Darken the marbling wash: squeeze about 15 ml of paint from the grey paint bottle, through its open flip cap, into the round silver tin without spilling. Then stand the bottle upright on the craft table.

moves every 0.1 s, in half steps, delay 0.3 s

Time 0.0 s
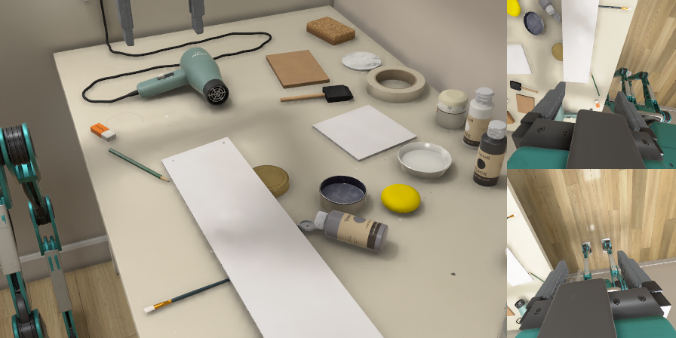C536 R377618417500600500406500465094e305572409 L466605477500600500406500465094e459561550

hold
L504502498
L516506493496494499500
L540512483490486497500e513526500
L566522474483478496500e521546497
L590536466478472495500e526560493
L610550464478464492500e529572487
L620566464478458489500e528582482
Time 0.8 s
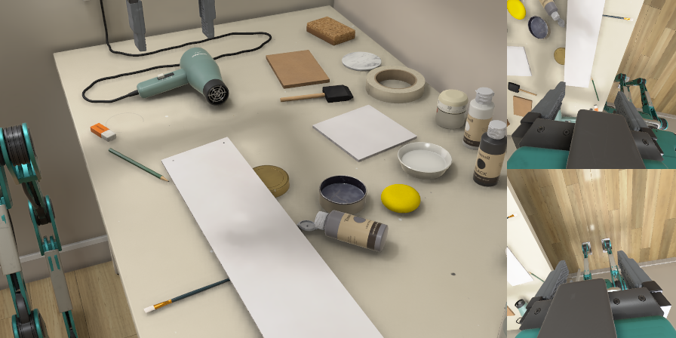C536 R377618417500600500406500465094e305572409 L472607475502600494409499458094e461563550

L625584465480458489500e526590475
L622598468485458490500e521594468
L613612474489460488500e519590461
L594614477493464486500e510586456
L574608476497470487500e505574453
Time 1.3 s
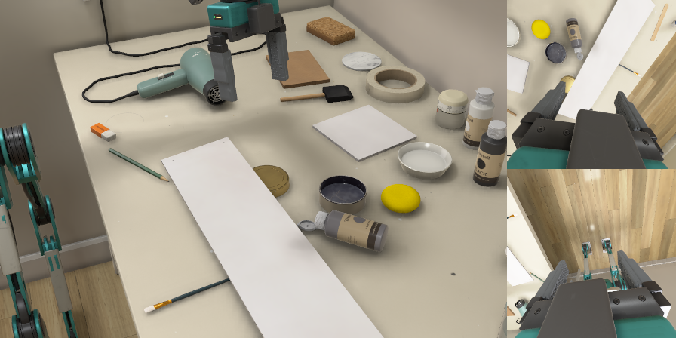C536 R377617417500600500406500465094e305572409 L503625465514597478429494430094e468584545

L555600480502476488500
L538582482502482488500
L524562486502488491500
L515538491502492494500
L505516497
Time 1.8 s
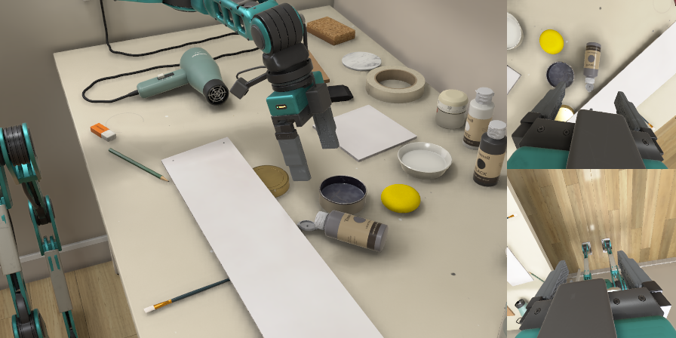C536 R377618417500600500406500465094e305572409 L524654459529594481451497413094e470606533

hold
hold
hold
L500500500500500500478
hold
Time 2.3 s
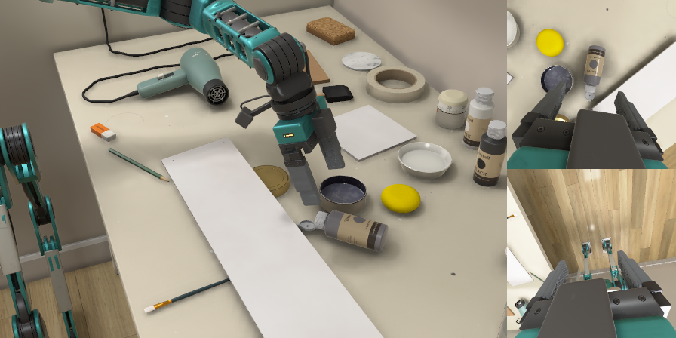C536 R377618417500600500406500465094e305572409 L527661457533593483456500410094e470612529

hold
hold
hold
hold
hold
hold
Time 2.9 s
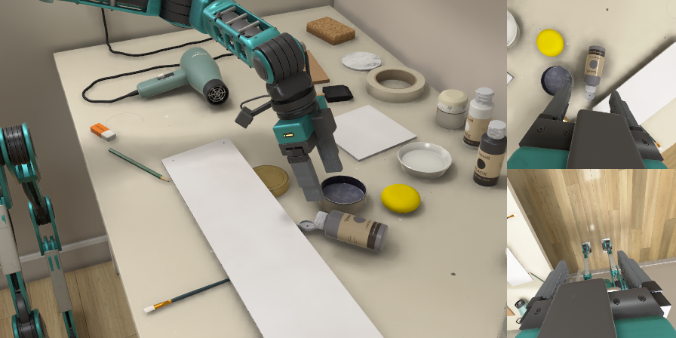C536 R377618417500600500406500465094e305572409 L527661457533593483456500410072e470612529

L511512493500500500488
L523524488
L537542481
L547554474500502497500
L543560476
L534558481
L523552488
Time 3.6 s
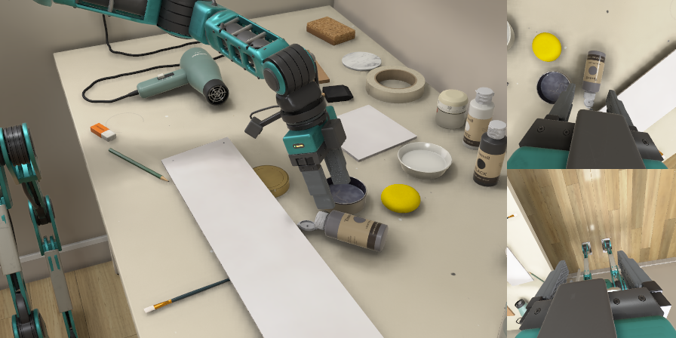C536 R377618417500600500406500465094e305572409 L532666455533593483456500410060e469616523

L516542493500500500490
L511528496
L505514497
L503506500
hold
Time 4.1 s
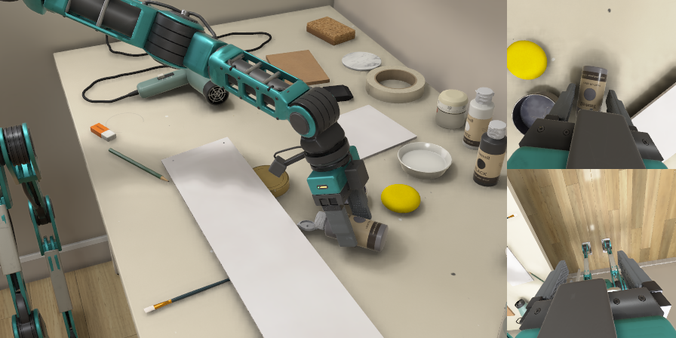C536 R377618417500600500406500465094e305572409 L540681450533593483455500411060e466621507

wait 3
L500500500
hold
hold
L500500500500500500497
L500500500500500500496
hold
hold
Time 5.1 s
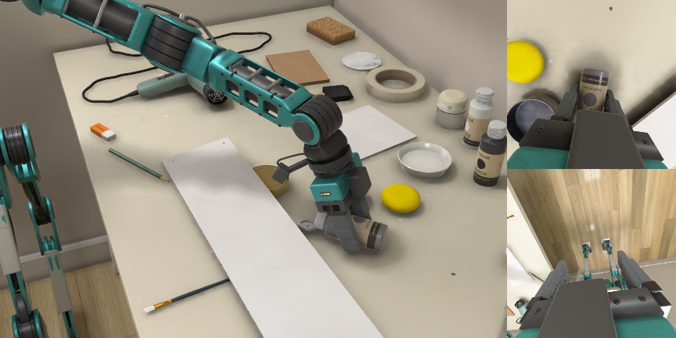C536 R377618417500600500406500465094e305572409 L541683450534593483455500411050e465621504

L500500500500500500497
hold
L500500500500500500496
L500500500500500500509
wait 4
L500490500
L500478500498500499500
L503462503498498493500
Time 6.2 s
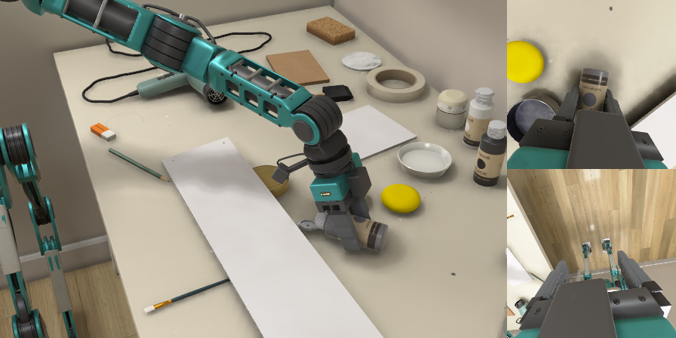C536 R377618417500600500406500465094e305572409 L541683450534593483455500411046e465621504

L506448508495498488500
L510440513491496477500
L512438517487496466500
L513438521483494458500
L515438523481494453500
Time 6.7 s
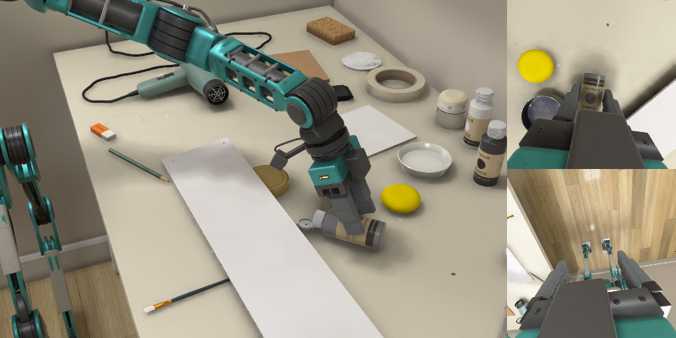C536 R377618417500600500406500465094e305572409 L542674451541589481456501410046e467620511

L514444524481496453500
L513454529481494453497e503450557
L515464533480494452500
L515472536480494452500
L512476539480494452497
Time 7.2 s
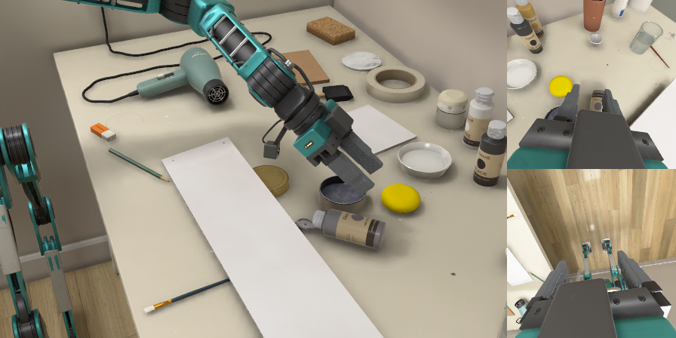C536 R377618417500600500406500465094e305572409 L546657458574561472462503408044e469612535

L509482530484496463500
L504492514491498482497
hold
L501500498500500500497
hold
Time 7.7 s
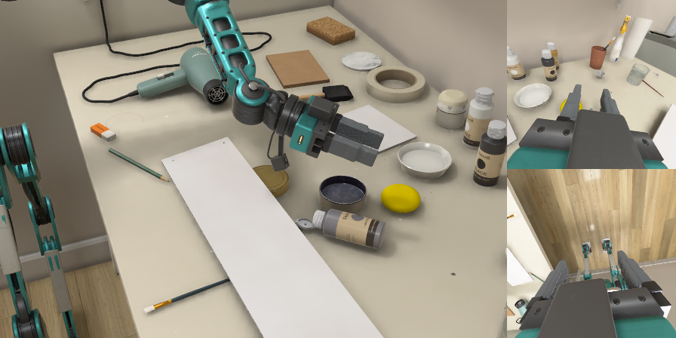C536 R377618417500600500406500465094e305572409 L548651466592523468467502406036e468606543

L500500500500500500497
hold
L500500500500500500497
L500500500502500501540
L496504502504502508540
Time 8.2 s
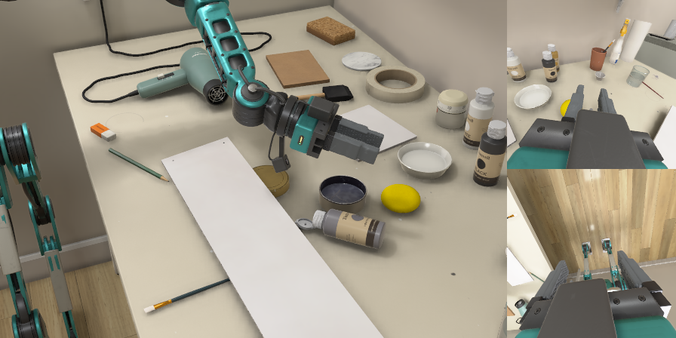C536 R377618417500600500406500465094e305572409 L549651466592523468467502406029e468607543

L489508504508502519540
L482516509513504534540
L476524514519506549500
L470524514521506553500
L469520513519504549500
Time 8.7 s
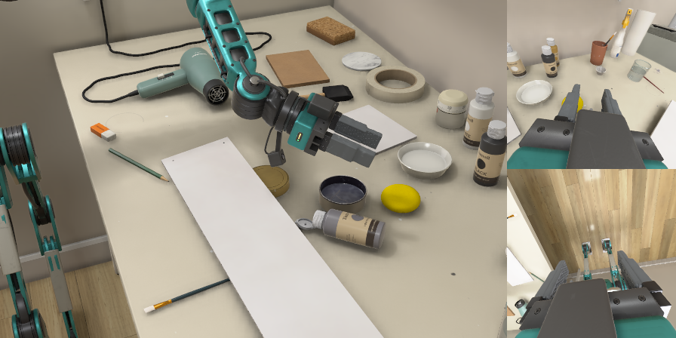C536 R377618417500600500406500465094e305572409 L547652467589534468466502406047e469602543

L470518514519504549500
L470518514521506551500e501510498
L466518513521506551500e498572509
L466518513516506547500e496600505
L472516508512506536500
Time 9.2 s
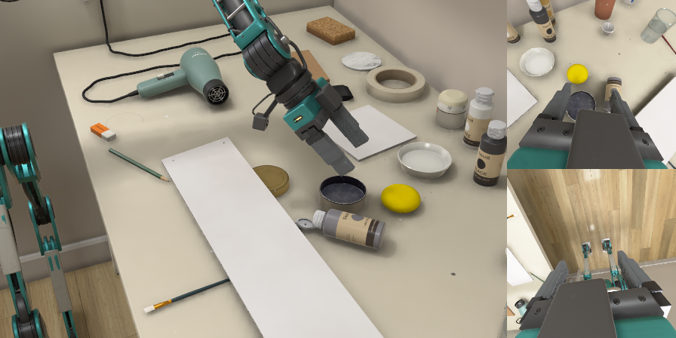C536 R377618417500600500406500465094e305572409 L540658471562575475460503408074e470586541

L485510506509504520500
L494502501
hold
hold
L500500500
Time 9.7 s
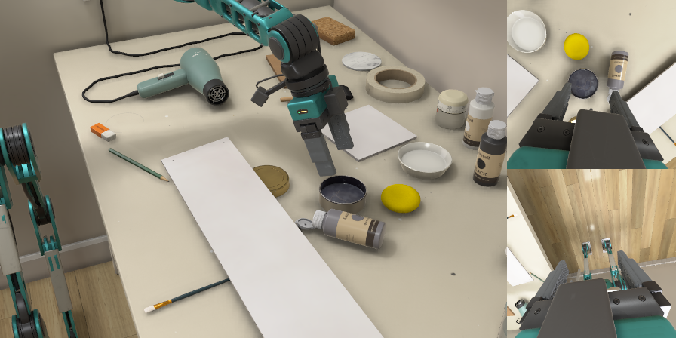C536 R377618417500600500406500465094e305572409 L533661473533593483455500411074e469604541

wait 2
L500502484500498500486
L502506466
L504512439499496502500
L506516420500496500500
L510530422500496500500
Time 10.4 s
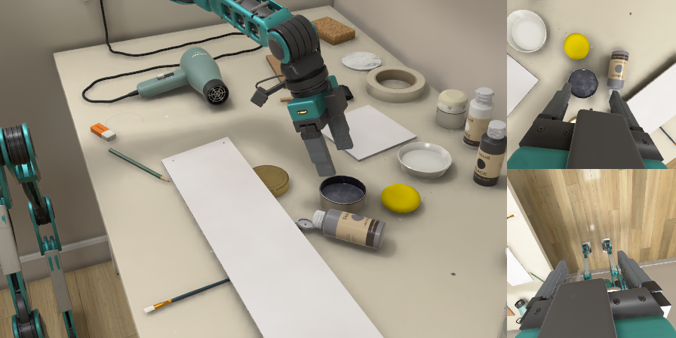C536 R377617417500600500406500465094e305572409 L533661472534593484456500410070e469607539

L516546443
L520560467
L521566484
L519560492
L515546494500500497490
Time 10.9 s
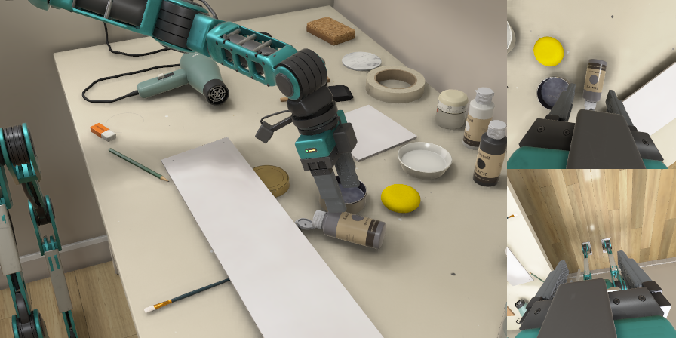C536 R377618417500600500406500465094e305572409 L535668455533593484459500409060e468620518

L511530496
L507516498
L504506501
hold
L500500500
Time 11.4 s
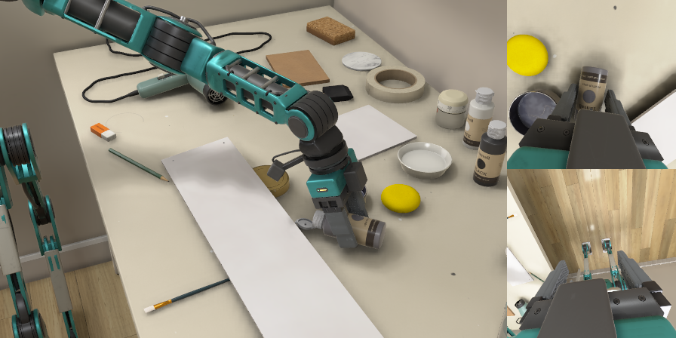C536 R377618417500600500406500465094e305572409 L540682451534593484459500409051e465624507

hold
hold
hold
L500500500500500500497
L500500500500500500496
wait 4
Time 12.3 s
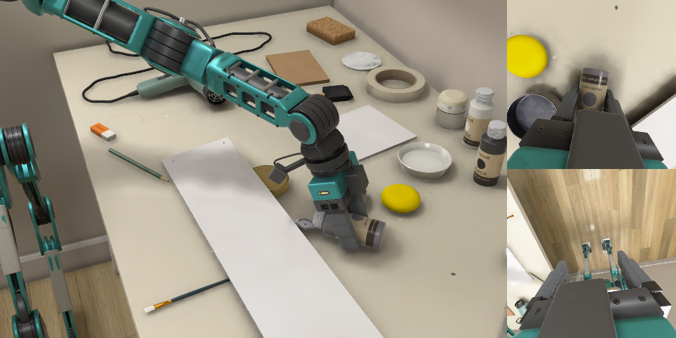C536 R377618417500600500406500465094e305572409 L540683451534593484459500409046e465624506

hold
L500500500500500500497
L500500500500500500496
L500500500500500500509
hold
L500500500500500500497
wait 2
L500500500500500500509
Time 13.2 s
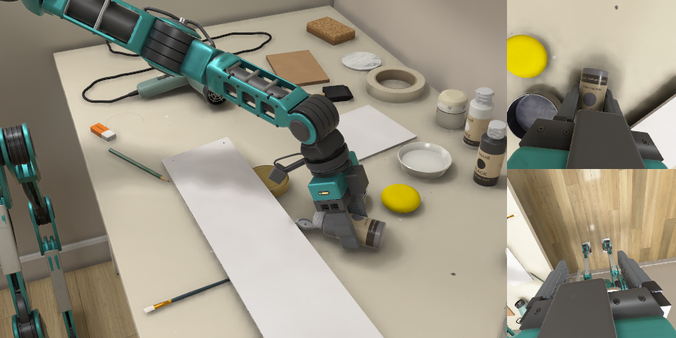C536 R377618417500600500406500465094e305572409 L540683451534593484459500409045e465624506

hold
L500500500500500500497
L500500500500500500509
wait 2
L500496500
L500490500
L502480501
L500472500
L500468500
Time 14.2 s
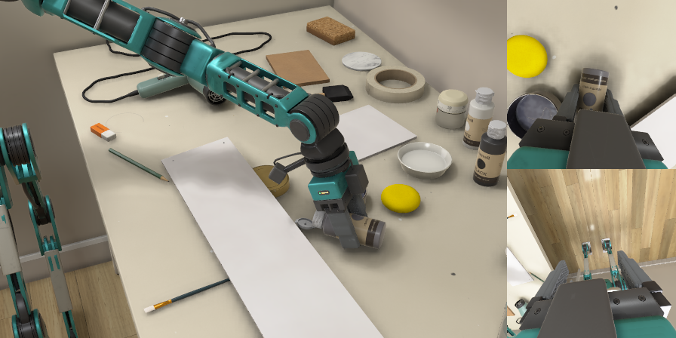C536 R377618417500600500406500465094e305572409 L540683451534593484459500409046e465624506

L500470500
L500478500
L500486500
hold
L500498500
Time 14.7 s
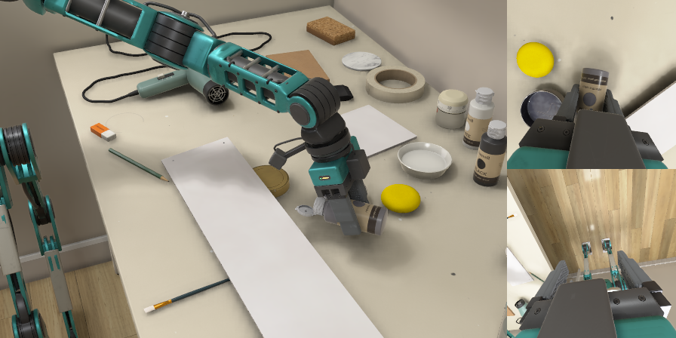C536 R377618417500600500406500465094e305572409 L540676451534593484459500409046e466622508

hold
hold
L503492503498498496500
L505484507495498488500
L510470513491498477500
L513460516488498467500
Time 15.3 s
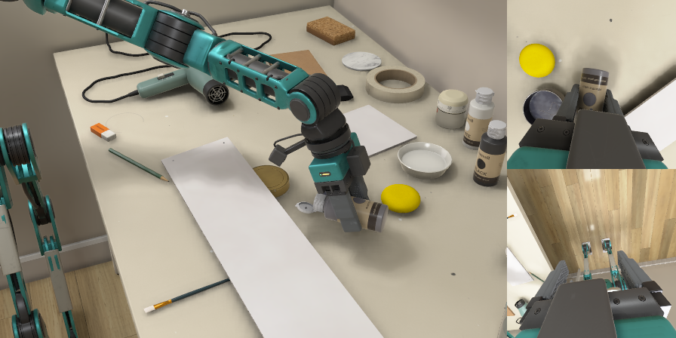C536 R377618417500600500406500465094e305572409 L540674451535592484459500409046e466621509

L515448520485496459500
L515442523483494452500e504466589
L515444526481496451500
L514452527481496451500
L514462530481496451500
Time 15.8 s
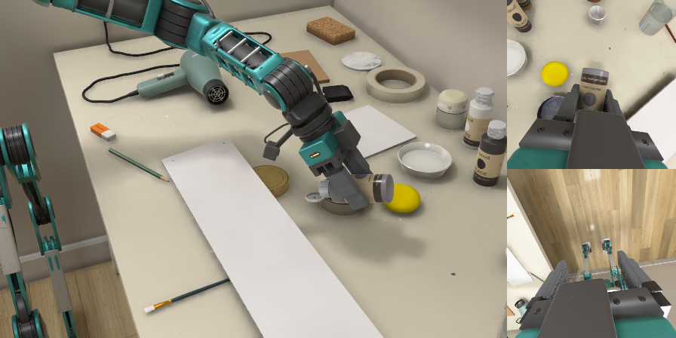C536 R377618417500600500406500465094e305572409 L544664456561576477462502407046e467621526

L513470534481496451500
L515474538481494451500
L514478540481494451500
L511480537483496455500
L509482533486496463500
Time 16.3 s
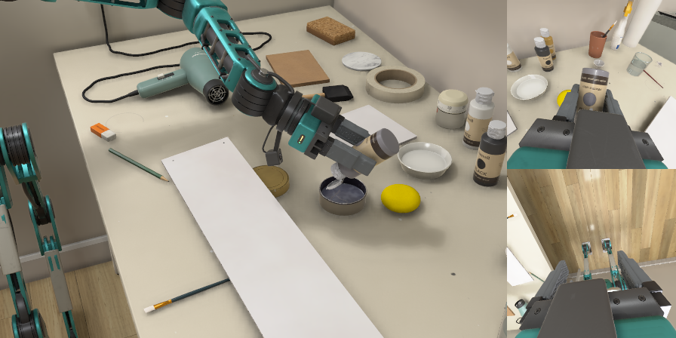C536 R377618417500600500406500465094e305572409 L547652464588535469466502406046e466613543

L507486524490496471500
L503492513494498482500
L501496506496498492500
hold
hold
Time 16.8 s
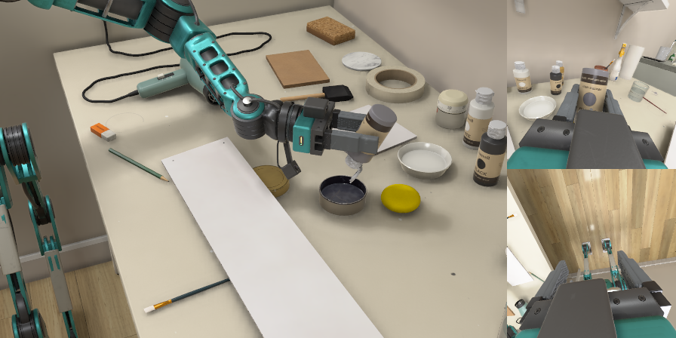C536 R377618417500600500406500465094e305572409 L550648472595499470470500405046e459627548

L500500500500500500504
hold
hold
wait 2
L500500500501500498504
hold
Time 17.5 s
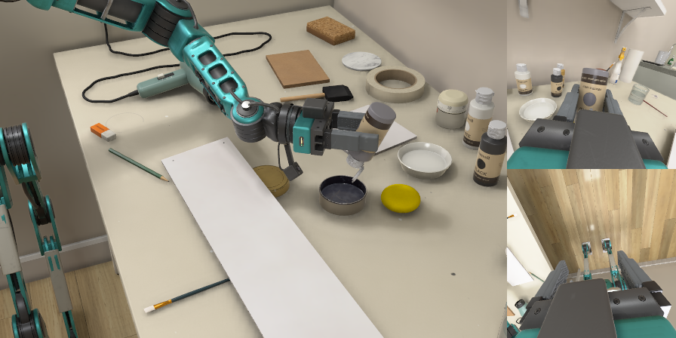C536 R377618417500600500406500465094e305572409 L550648473596496471471499404045e458629547

hold
hold
hold
hold
hold
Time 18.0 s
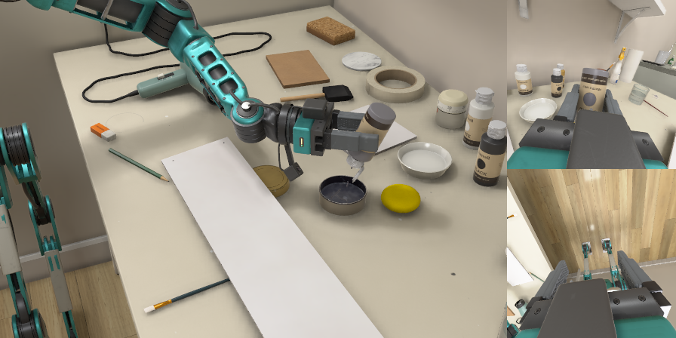C536 R377618417500600500406500465094e305572409 L550648473596496471471500404044e458629547

hold
hold
hold
hold
hold
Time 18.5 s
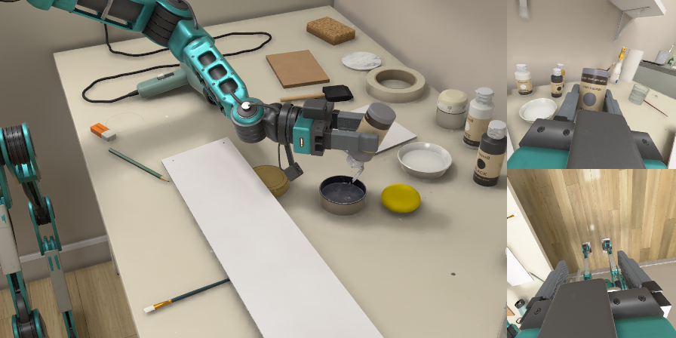C536 R377618417500600500406500465094e305572409 L550648473596496471471500404044e458629547

hold
hold
hold
hold
L500500500500500500509
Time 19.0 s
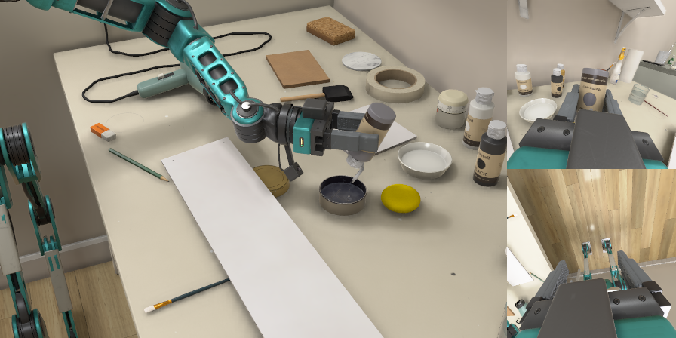C536 R377618417500600500406500465094e305572409 L550648473596496471471500404044e458629547

hold
hold
L500500500500500500509
hold
hold
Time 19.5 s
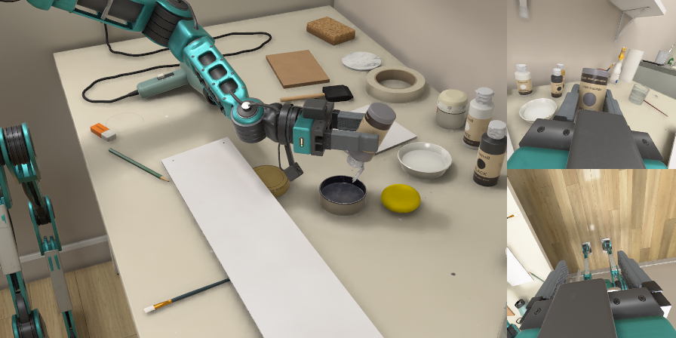C536 R377618417500600500406500465094e305572409 L550648473595496471471500404045e458629547

hold
L500498500500500500504
hold
hold
hold
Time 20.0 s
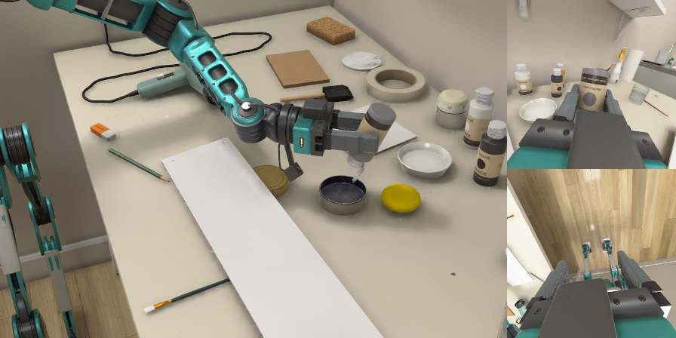C536 R377618417500600500406500465094e305572409 L550648473595496471471500404046e458629547

L500500500500500500504
hold
hold
hold
hold
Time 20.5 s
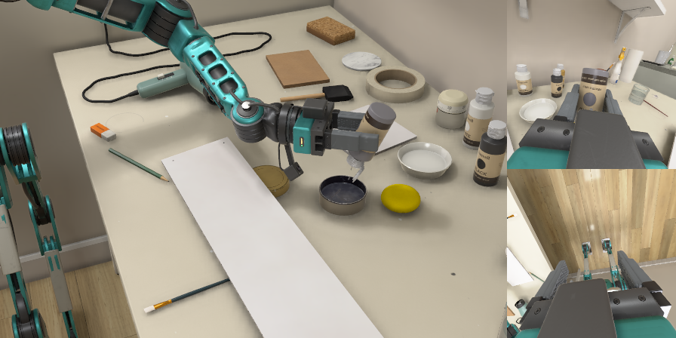C536 R377618417500600500406500465094e305572409 L550648473595496471471500404044e458629547

hold
hold
hold
hold
hold
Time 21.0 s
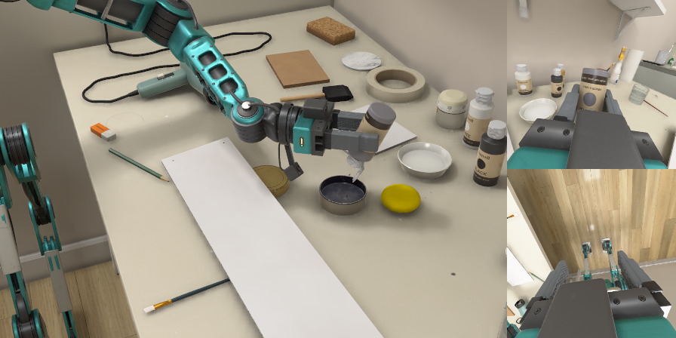C536 R377618417500600500406500465094e305572409 L550648473596496471471500404044e458629547

hold
hold
hold
hold
hold
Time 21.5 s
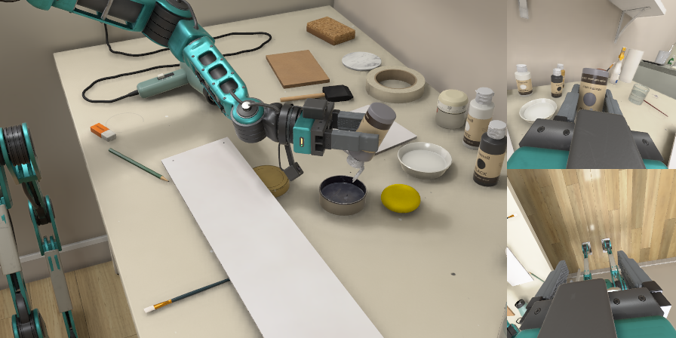C536 R377618417500600500406500465094e305572409 L550648473596496471471500404044e458629547

L500500500500500500509
hold
hold
hold
L500500500500500500509
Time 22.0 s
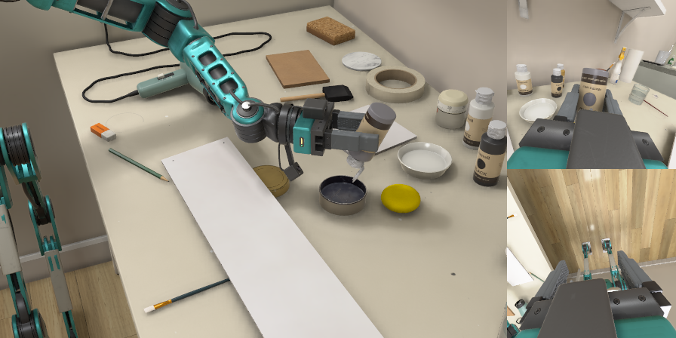C536 R377618417500600500406500465094e305572409 L550648473596496471471500404044e458629547

hold
hold
hold
L499498502500500500504
hold
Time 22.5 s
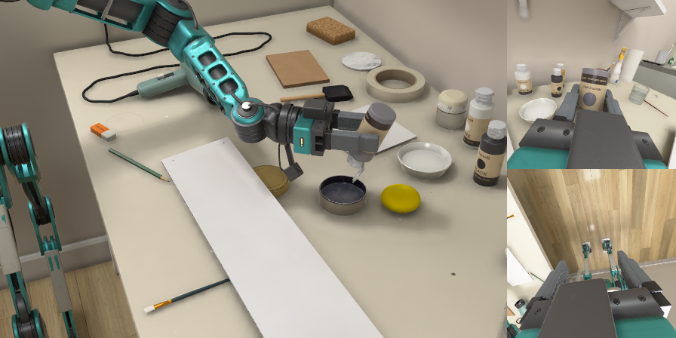C536 R377618417500600500406500465094e305572409 L550648473596496471471500404046e458629547

L500500500
hold
L500500500500500500504
hold
hold
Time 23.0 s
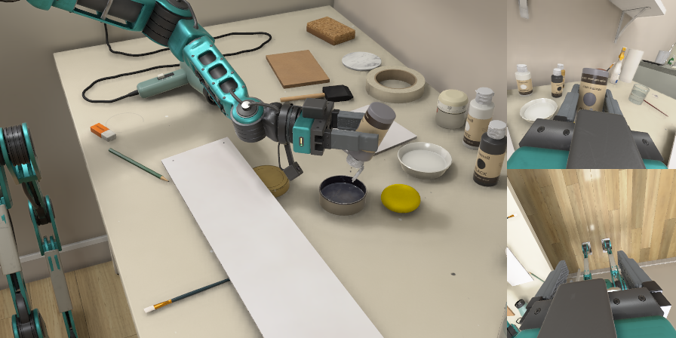C536 R377618417500600500406500465094e305572409 L550648473596496471471500404044e458629547

hold
hold
hold
hold
hold
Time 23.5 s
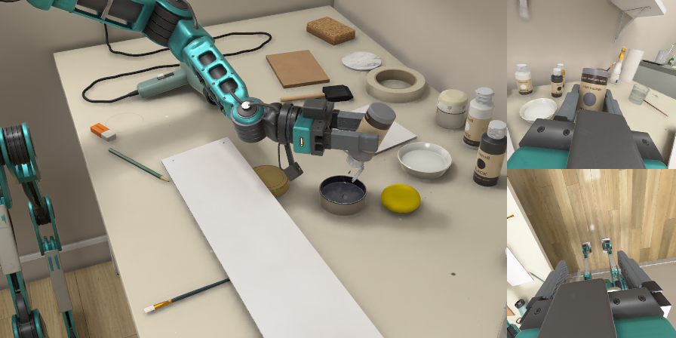C536 R377618417500600500406500465094e305572409 L550648473596496471471500404044e458629547

hold
hold
hold
hold
hold
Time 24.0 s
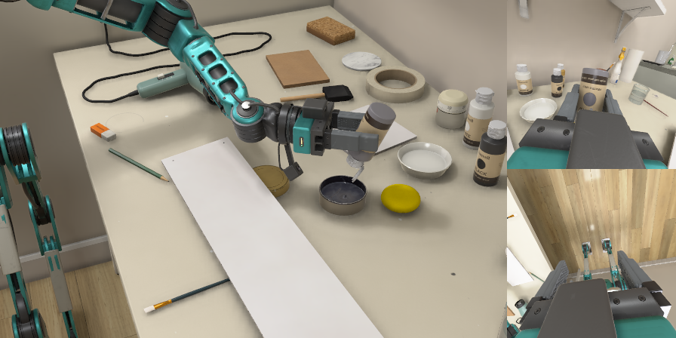C536 R377618417500600500406500465094e305572409 L550648473596496471471500404044e458629547

hold
hold
hold
hold
hold
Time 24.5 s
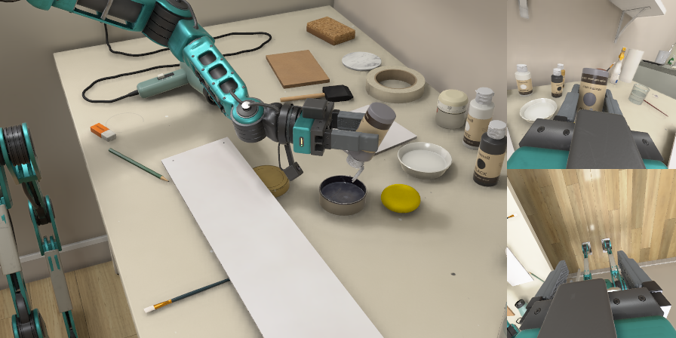C536 R377618417500600500406500465094e305572409 L550648473596496471471500404044e458629547

hold
hold
hold
hold
hold
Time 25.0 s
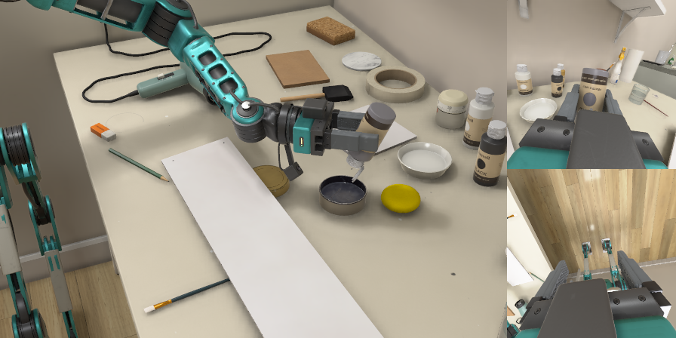C536 R377618417500600500406500465094e305572409 L550648473596496471471500404044e458629547

hold
hold
L500500500500500500509
hold
hold
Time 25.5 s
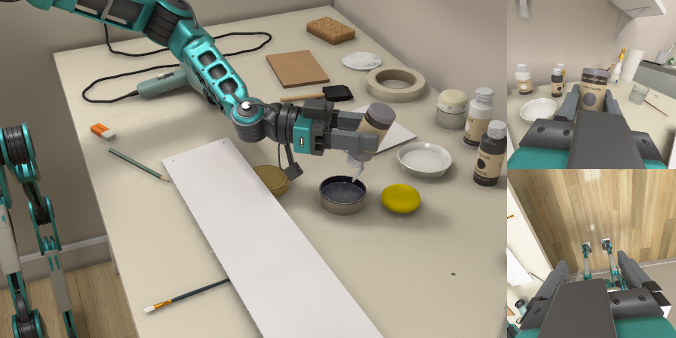C536 R377618417500600500406500465094e305572409 L550648473596496471471500404044e458629547

hold
L500500500500500500509
hold
hold
hold
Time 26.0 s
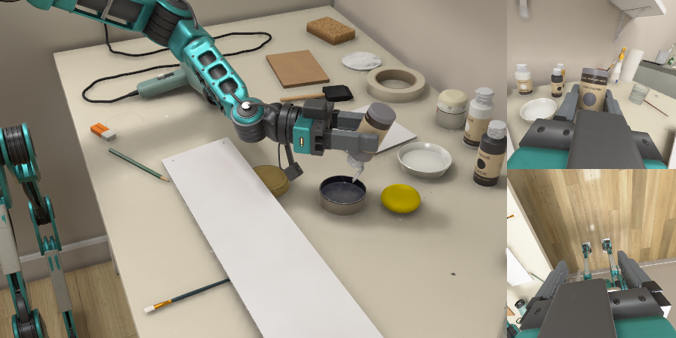C536 R377618417500600500406500465094e305572409 L550648473596496471471500404045e458629547

hold
hold
hold
hold
hold
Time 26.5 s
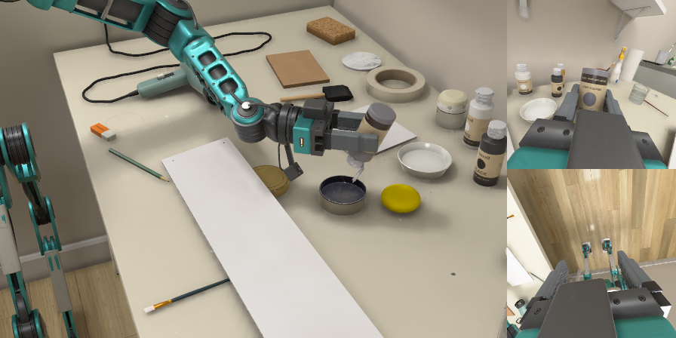C536 R377618417500600500406500465094e305572409 L550648473596496471471500404046e458629547

hold
hold
hold
hold
hold
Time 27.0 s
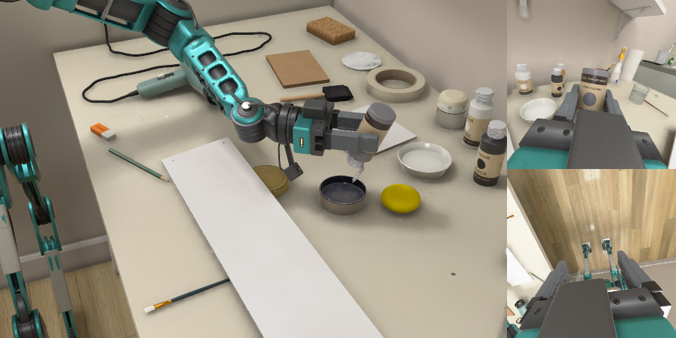C536 R377618417500600500406500465094e305572409 L550648473596496471471500404046e458629547

hold
L500498500500500500504
hold
hold
hold
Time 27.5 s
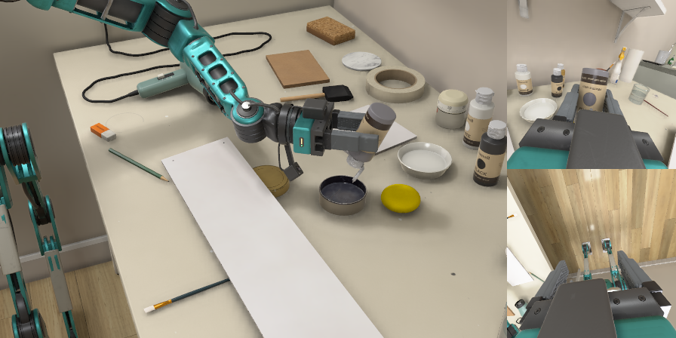C536 R377618417500600500406500465094e305572409 L550648473596496471471500404046e458629547

L500500500500500500504
hold
hold
hold
hold
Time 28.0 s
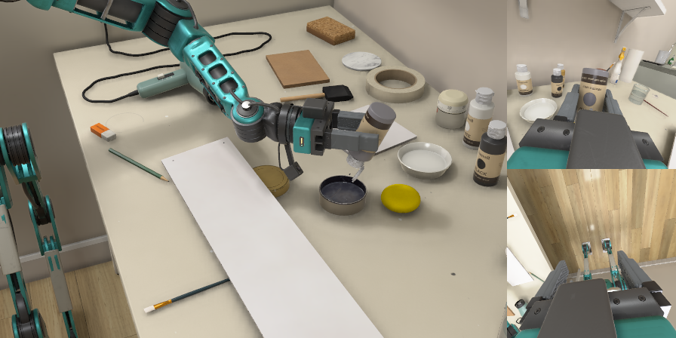C536 R377618417500600500406500465094e305572409 L550648473596496471471500404044e458629547

hold
hold
hold
hold
hold
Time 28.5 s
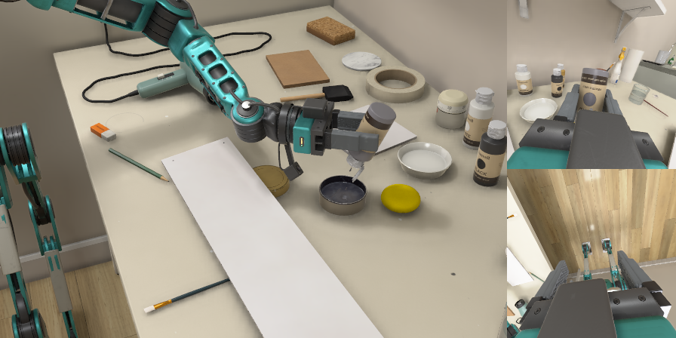C536 R377618417500600500406500465094e305572409 L550648473596496471471500404044e458629547

hold
hold
hold
hold
hold
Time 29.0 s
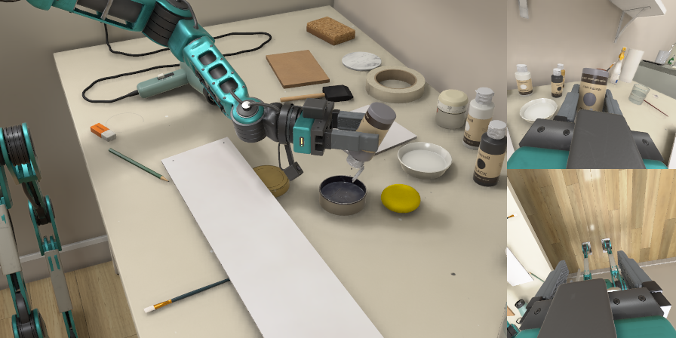C536 R377618417500600500406500465094e305572409 L550648473596496471471500404044e458629547

hold
hold
hold
hold
hold
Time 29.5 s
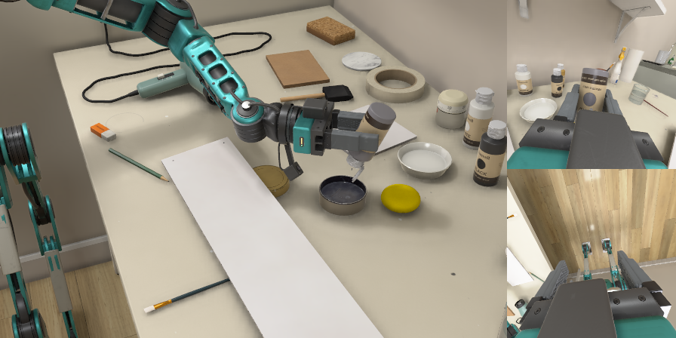C536 R377618417500600500406500465094e305572409 L550648473596496471471500404044e458629547

hold
L500500500500500500509
hold
hold
hold
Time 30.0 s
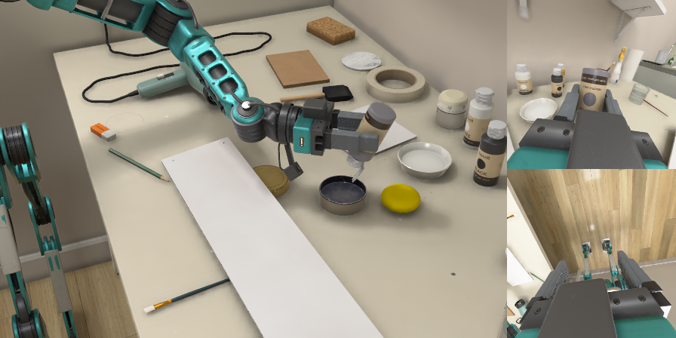C536 R377618417500600500406500465094e305572409 L550648473596496471471500404044e458629547

hold
L500500500500500500509
hold
hold
hold
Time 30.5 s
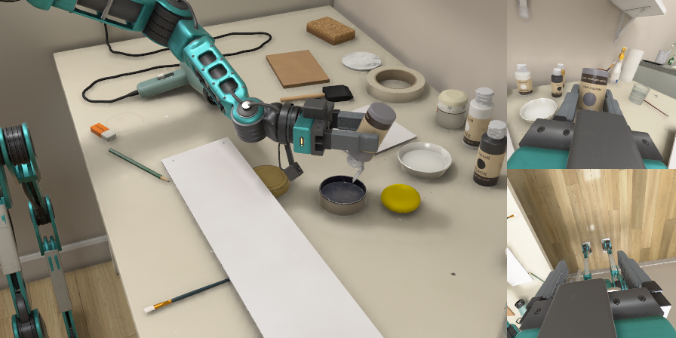C536 R377618417500600500406500465094e305572409 L550648473596496471471500404045e458629547

L498498499500500500504
hold
L500500500
L502500501500500500504
L500500500
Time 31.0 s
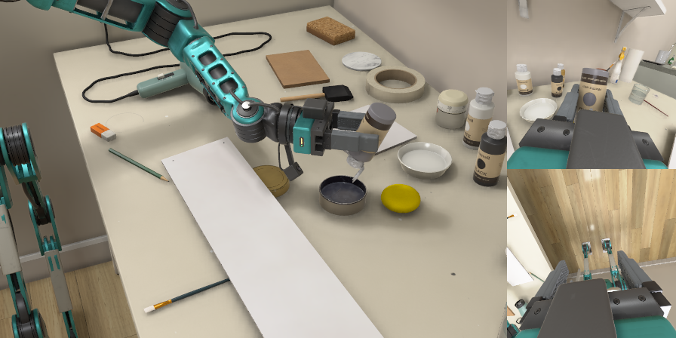C536 R377618417500600500406500465094e305572409 L550648473596496471471500404045e458629547

hold
hold
hold
hold
hold
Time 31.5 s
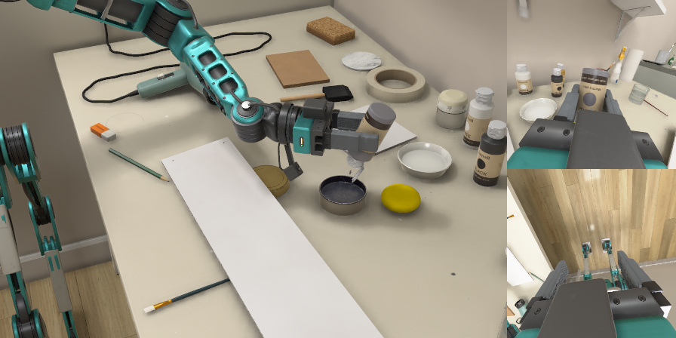C536 R377618417500600500406500465094e305572409 L550648473596496471471500404044e458629547

hold
hold
hold
hold
hold
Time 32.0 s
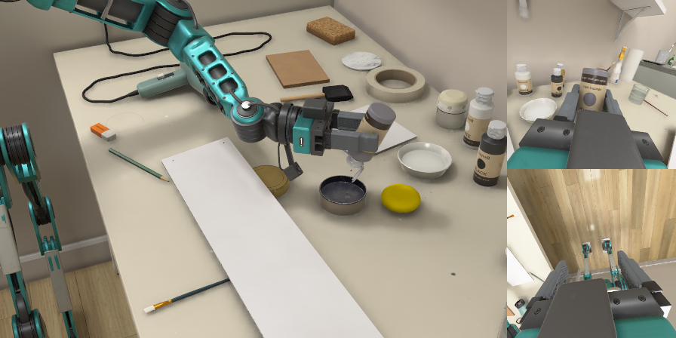C536 R377618417500600500406500465094e305572409 L550648473596496471471500404044e458629547

hold
hold
hold
hold
hold
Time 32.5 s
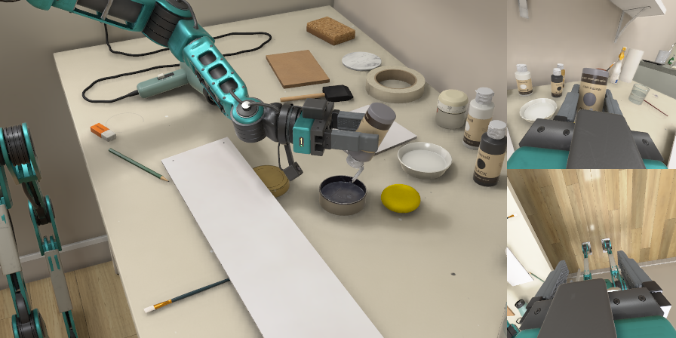C536 R377618417500600500406500465094e305572409 L550648473596496471471500404044e458629547

hold
hold
hold
hold
hold
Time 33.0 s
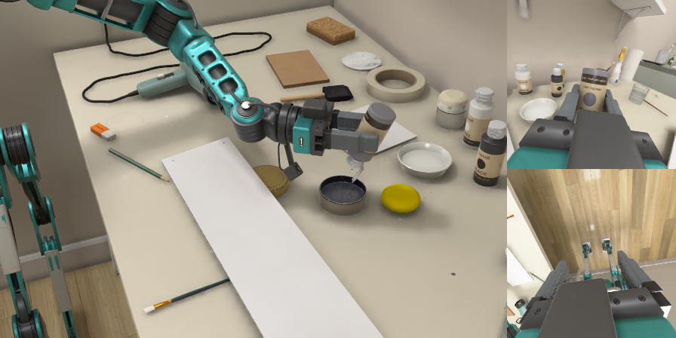C536 R377618417500600500406500465094e305572409 L550648473596496471471500404044e458629547

L500500500500500500509
hold
hold
L500500500500500500509
hold
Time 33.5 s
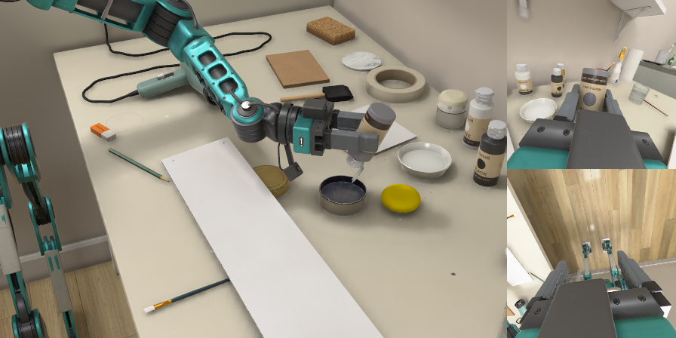C536 R377618417500600500406500465094e305572409 L550648473596496471471500404044e458629547

hold
hold
L500498500500500500504
hold
hold
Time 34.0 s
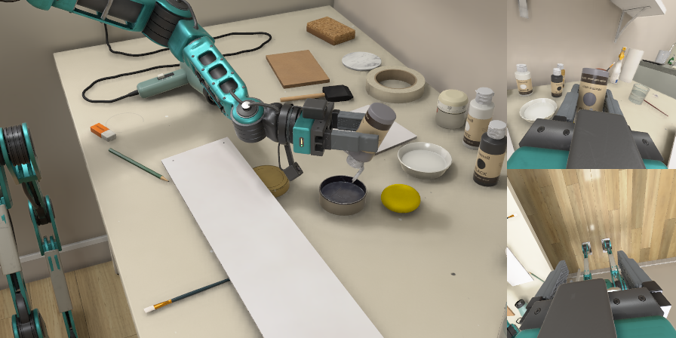C536 R377618417500600500406500465094e305572409 L550648473596496471471500404045e458629547

hold
L500500500500500500504
hold
hold
L500500500500500500509
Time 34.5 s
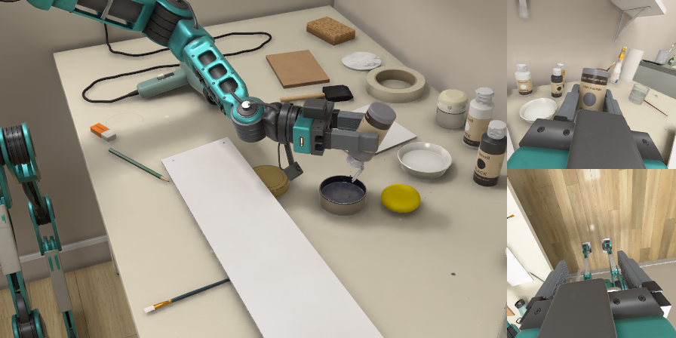C536 R377618417500600500406500465094e305572409 L550648473596497471471500404044e458629547

hold
hold
L500500500500500500509
hold
hold
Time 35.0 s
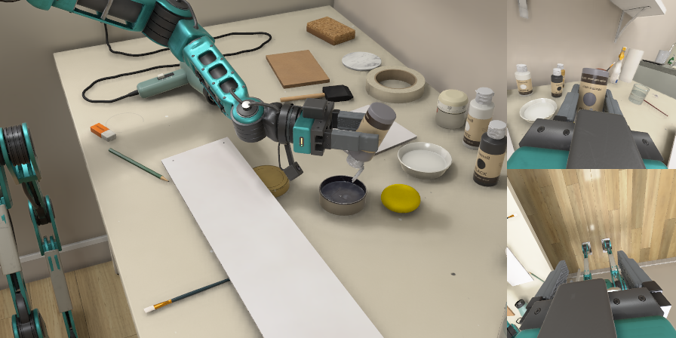C536 R377618417500600500406500465094e305572409 L550648473596497471471500404045e458629547

hold
hold
L498500496508502499500
L497498487521502497500
L493498476538502492500
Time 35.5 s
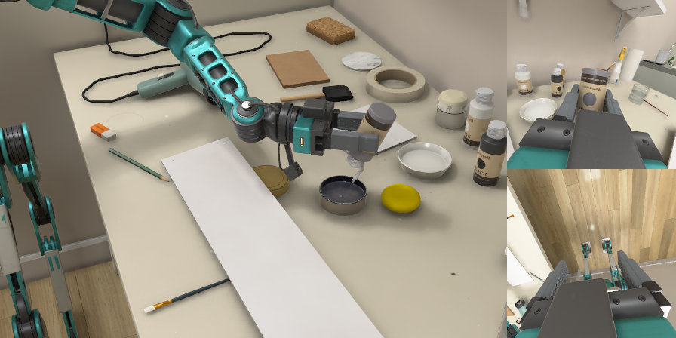C536 R377618417500600500406500465094e305572409 L550648473596497471471500404045e458629547

L493496468552502491500
L491496461564504488500
L489498460573506487500
L489500463574506486500
L491502464574508486500
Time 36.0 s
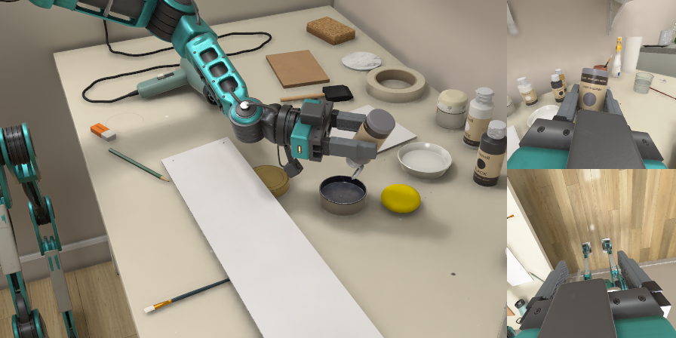C536 R377618417500600500406500465094e305572409 L549648468595500469470527409045e461625546

L491504467575510484500
L491504470574512483500
L492506472574512483500
L498508475574514483500
L501512477574516483500
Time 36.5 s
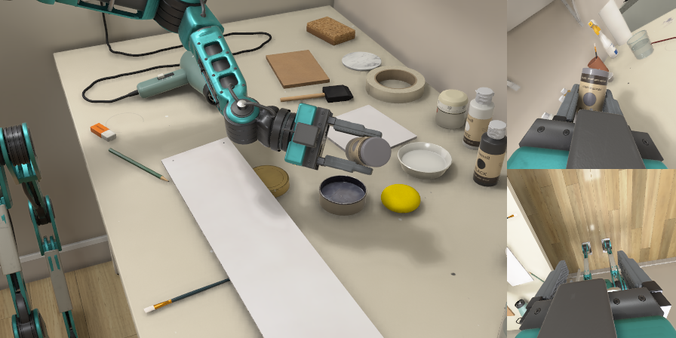C536 R377618417500600500406500465094e305572409 L546648458593510466473583450045e466618540

L501514480572516482500
L497516485572518482500
L495518491572520482500
L494520498571522480500
L490524502569522482500
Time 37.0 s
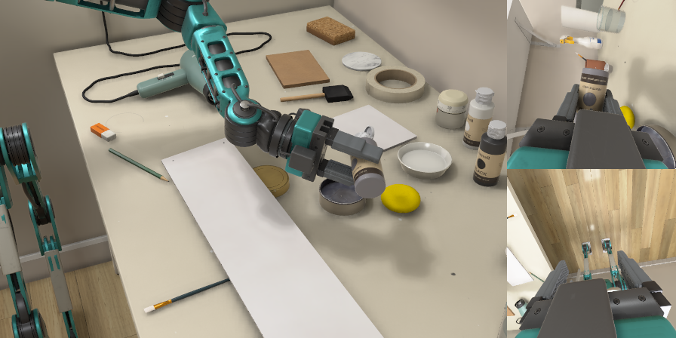C536 R377618417500600500406500465094e305572409 L545651451591519463487597519045e468616535

L489528504569522482500
L487528503569524479500
L489530504569528479500
L490532502568528481500
L492536504558524483500
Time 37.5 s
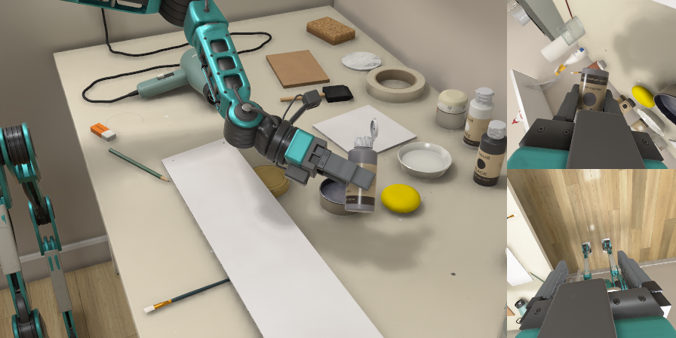C536 R377618417500600500406500465094e305572409 L543657450588529461512564576045e469612534

L493540502548520485500
L495542503532514490500
L496540502518508494500
L499534502
L498526499503500500500
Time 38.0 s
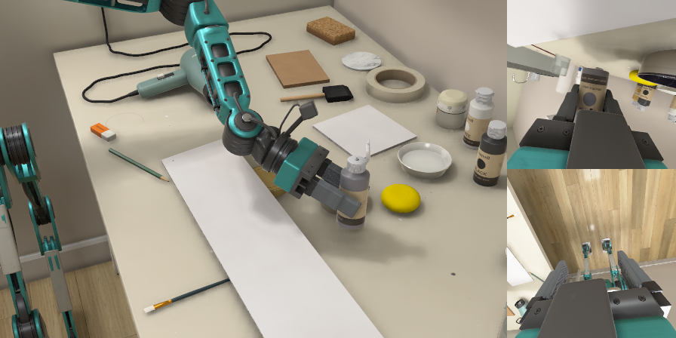C536 R377618417500600500406500465094e305572409 L541667451584537460540509591045e469612533

L500514500
L500506500
hold
hold
L500504500500500500515
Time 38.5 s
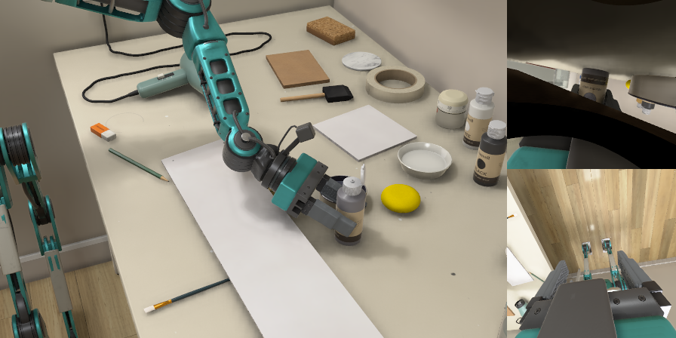C536 R377618417500600500406500465094e305572409 L540675451584538460543500590045e468616531

hold
hold
L500502500
hold
hold
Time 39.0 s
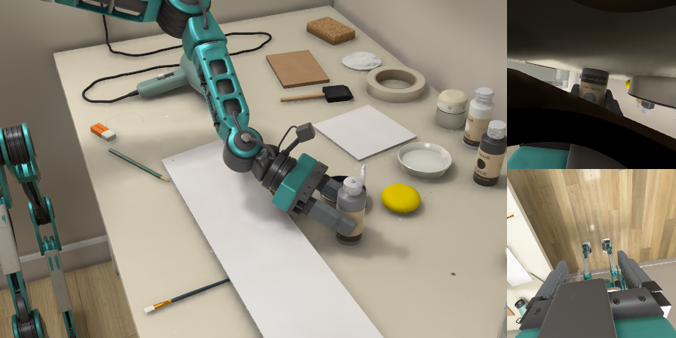C536 R377618417500600500406500465094e305572409 L540675451584537460543500590049e468617531

L496498502500500500524
L488494505
L474490512
L458484520
L448476525
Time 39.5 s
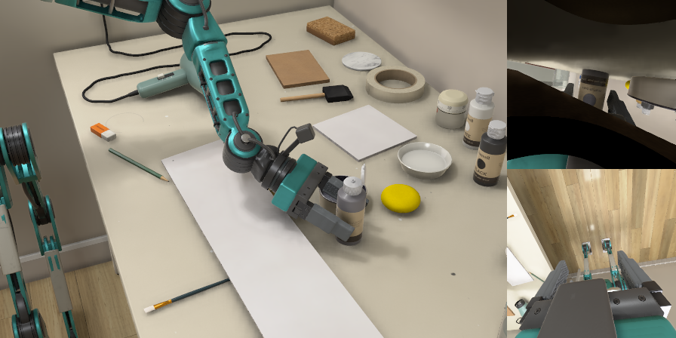C536 R377618417500600500406500465094e305572409 L540675451584538460543500590069e468617531

L442466527
L442458527
L446454525
L457458521
L470472514
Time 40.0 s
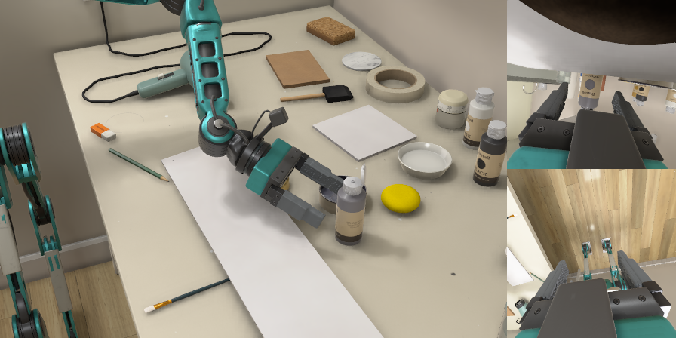C536 R377618417500600500406500465094e305572409 L528669457584537460543500590084e469607538

L485484506
hold
L500498500
hold
hold
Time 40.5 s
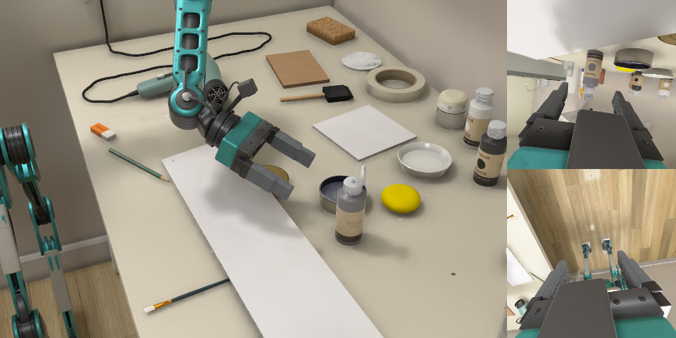C536 R377618417500600500406500465094e305572409 L518660462584538460543500590084e469596543

hold
hold
hold
hold
hold
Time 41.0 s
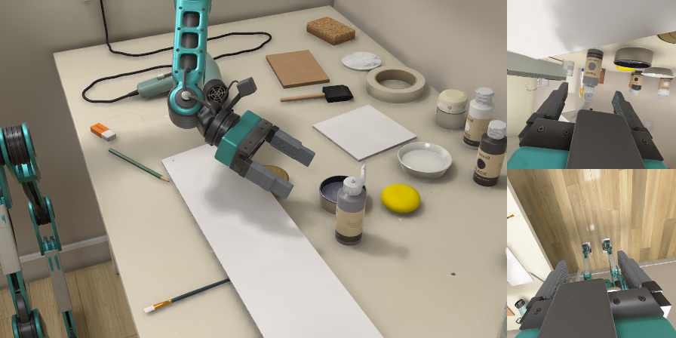C536 R377618417500600500406500465094e305572409 L517660462584538460543500590084e469596543

hold
hold
hold
hold
hold
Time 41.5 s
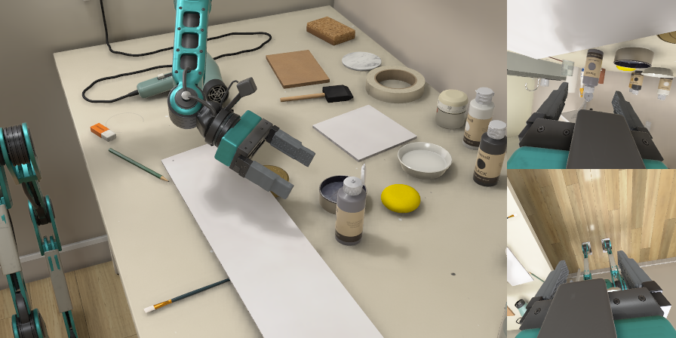C536 R377618417500600500406500465094e305572409 L518660462584538460543500590084e469596543

hold
hold
hold
hold
hold
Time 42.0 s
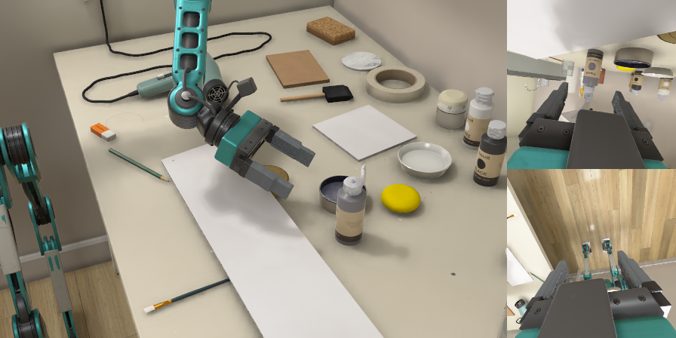C536 R377618417500600500406500465094e305572409 L518660462584538460543500590084e469596543

done
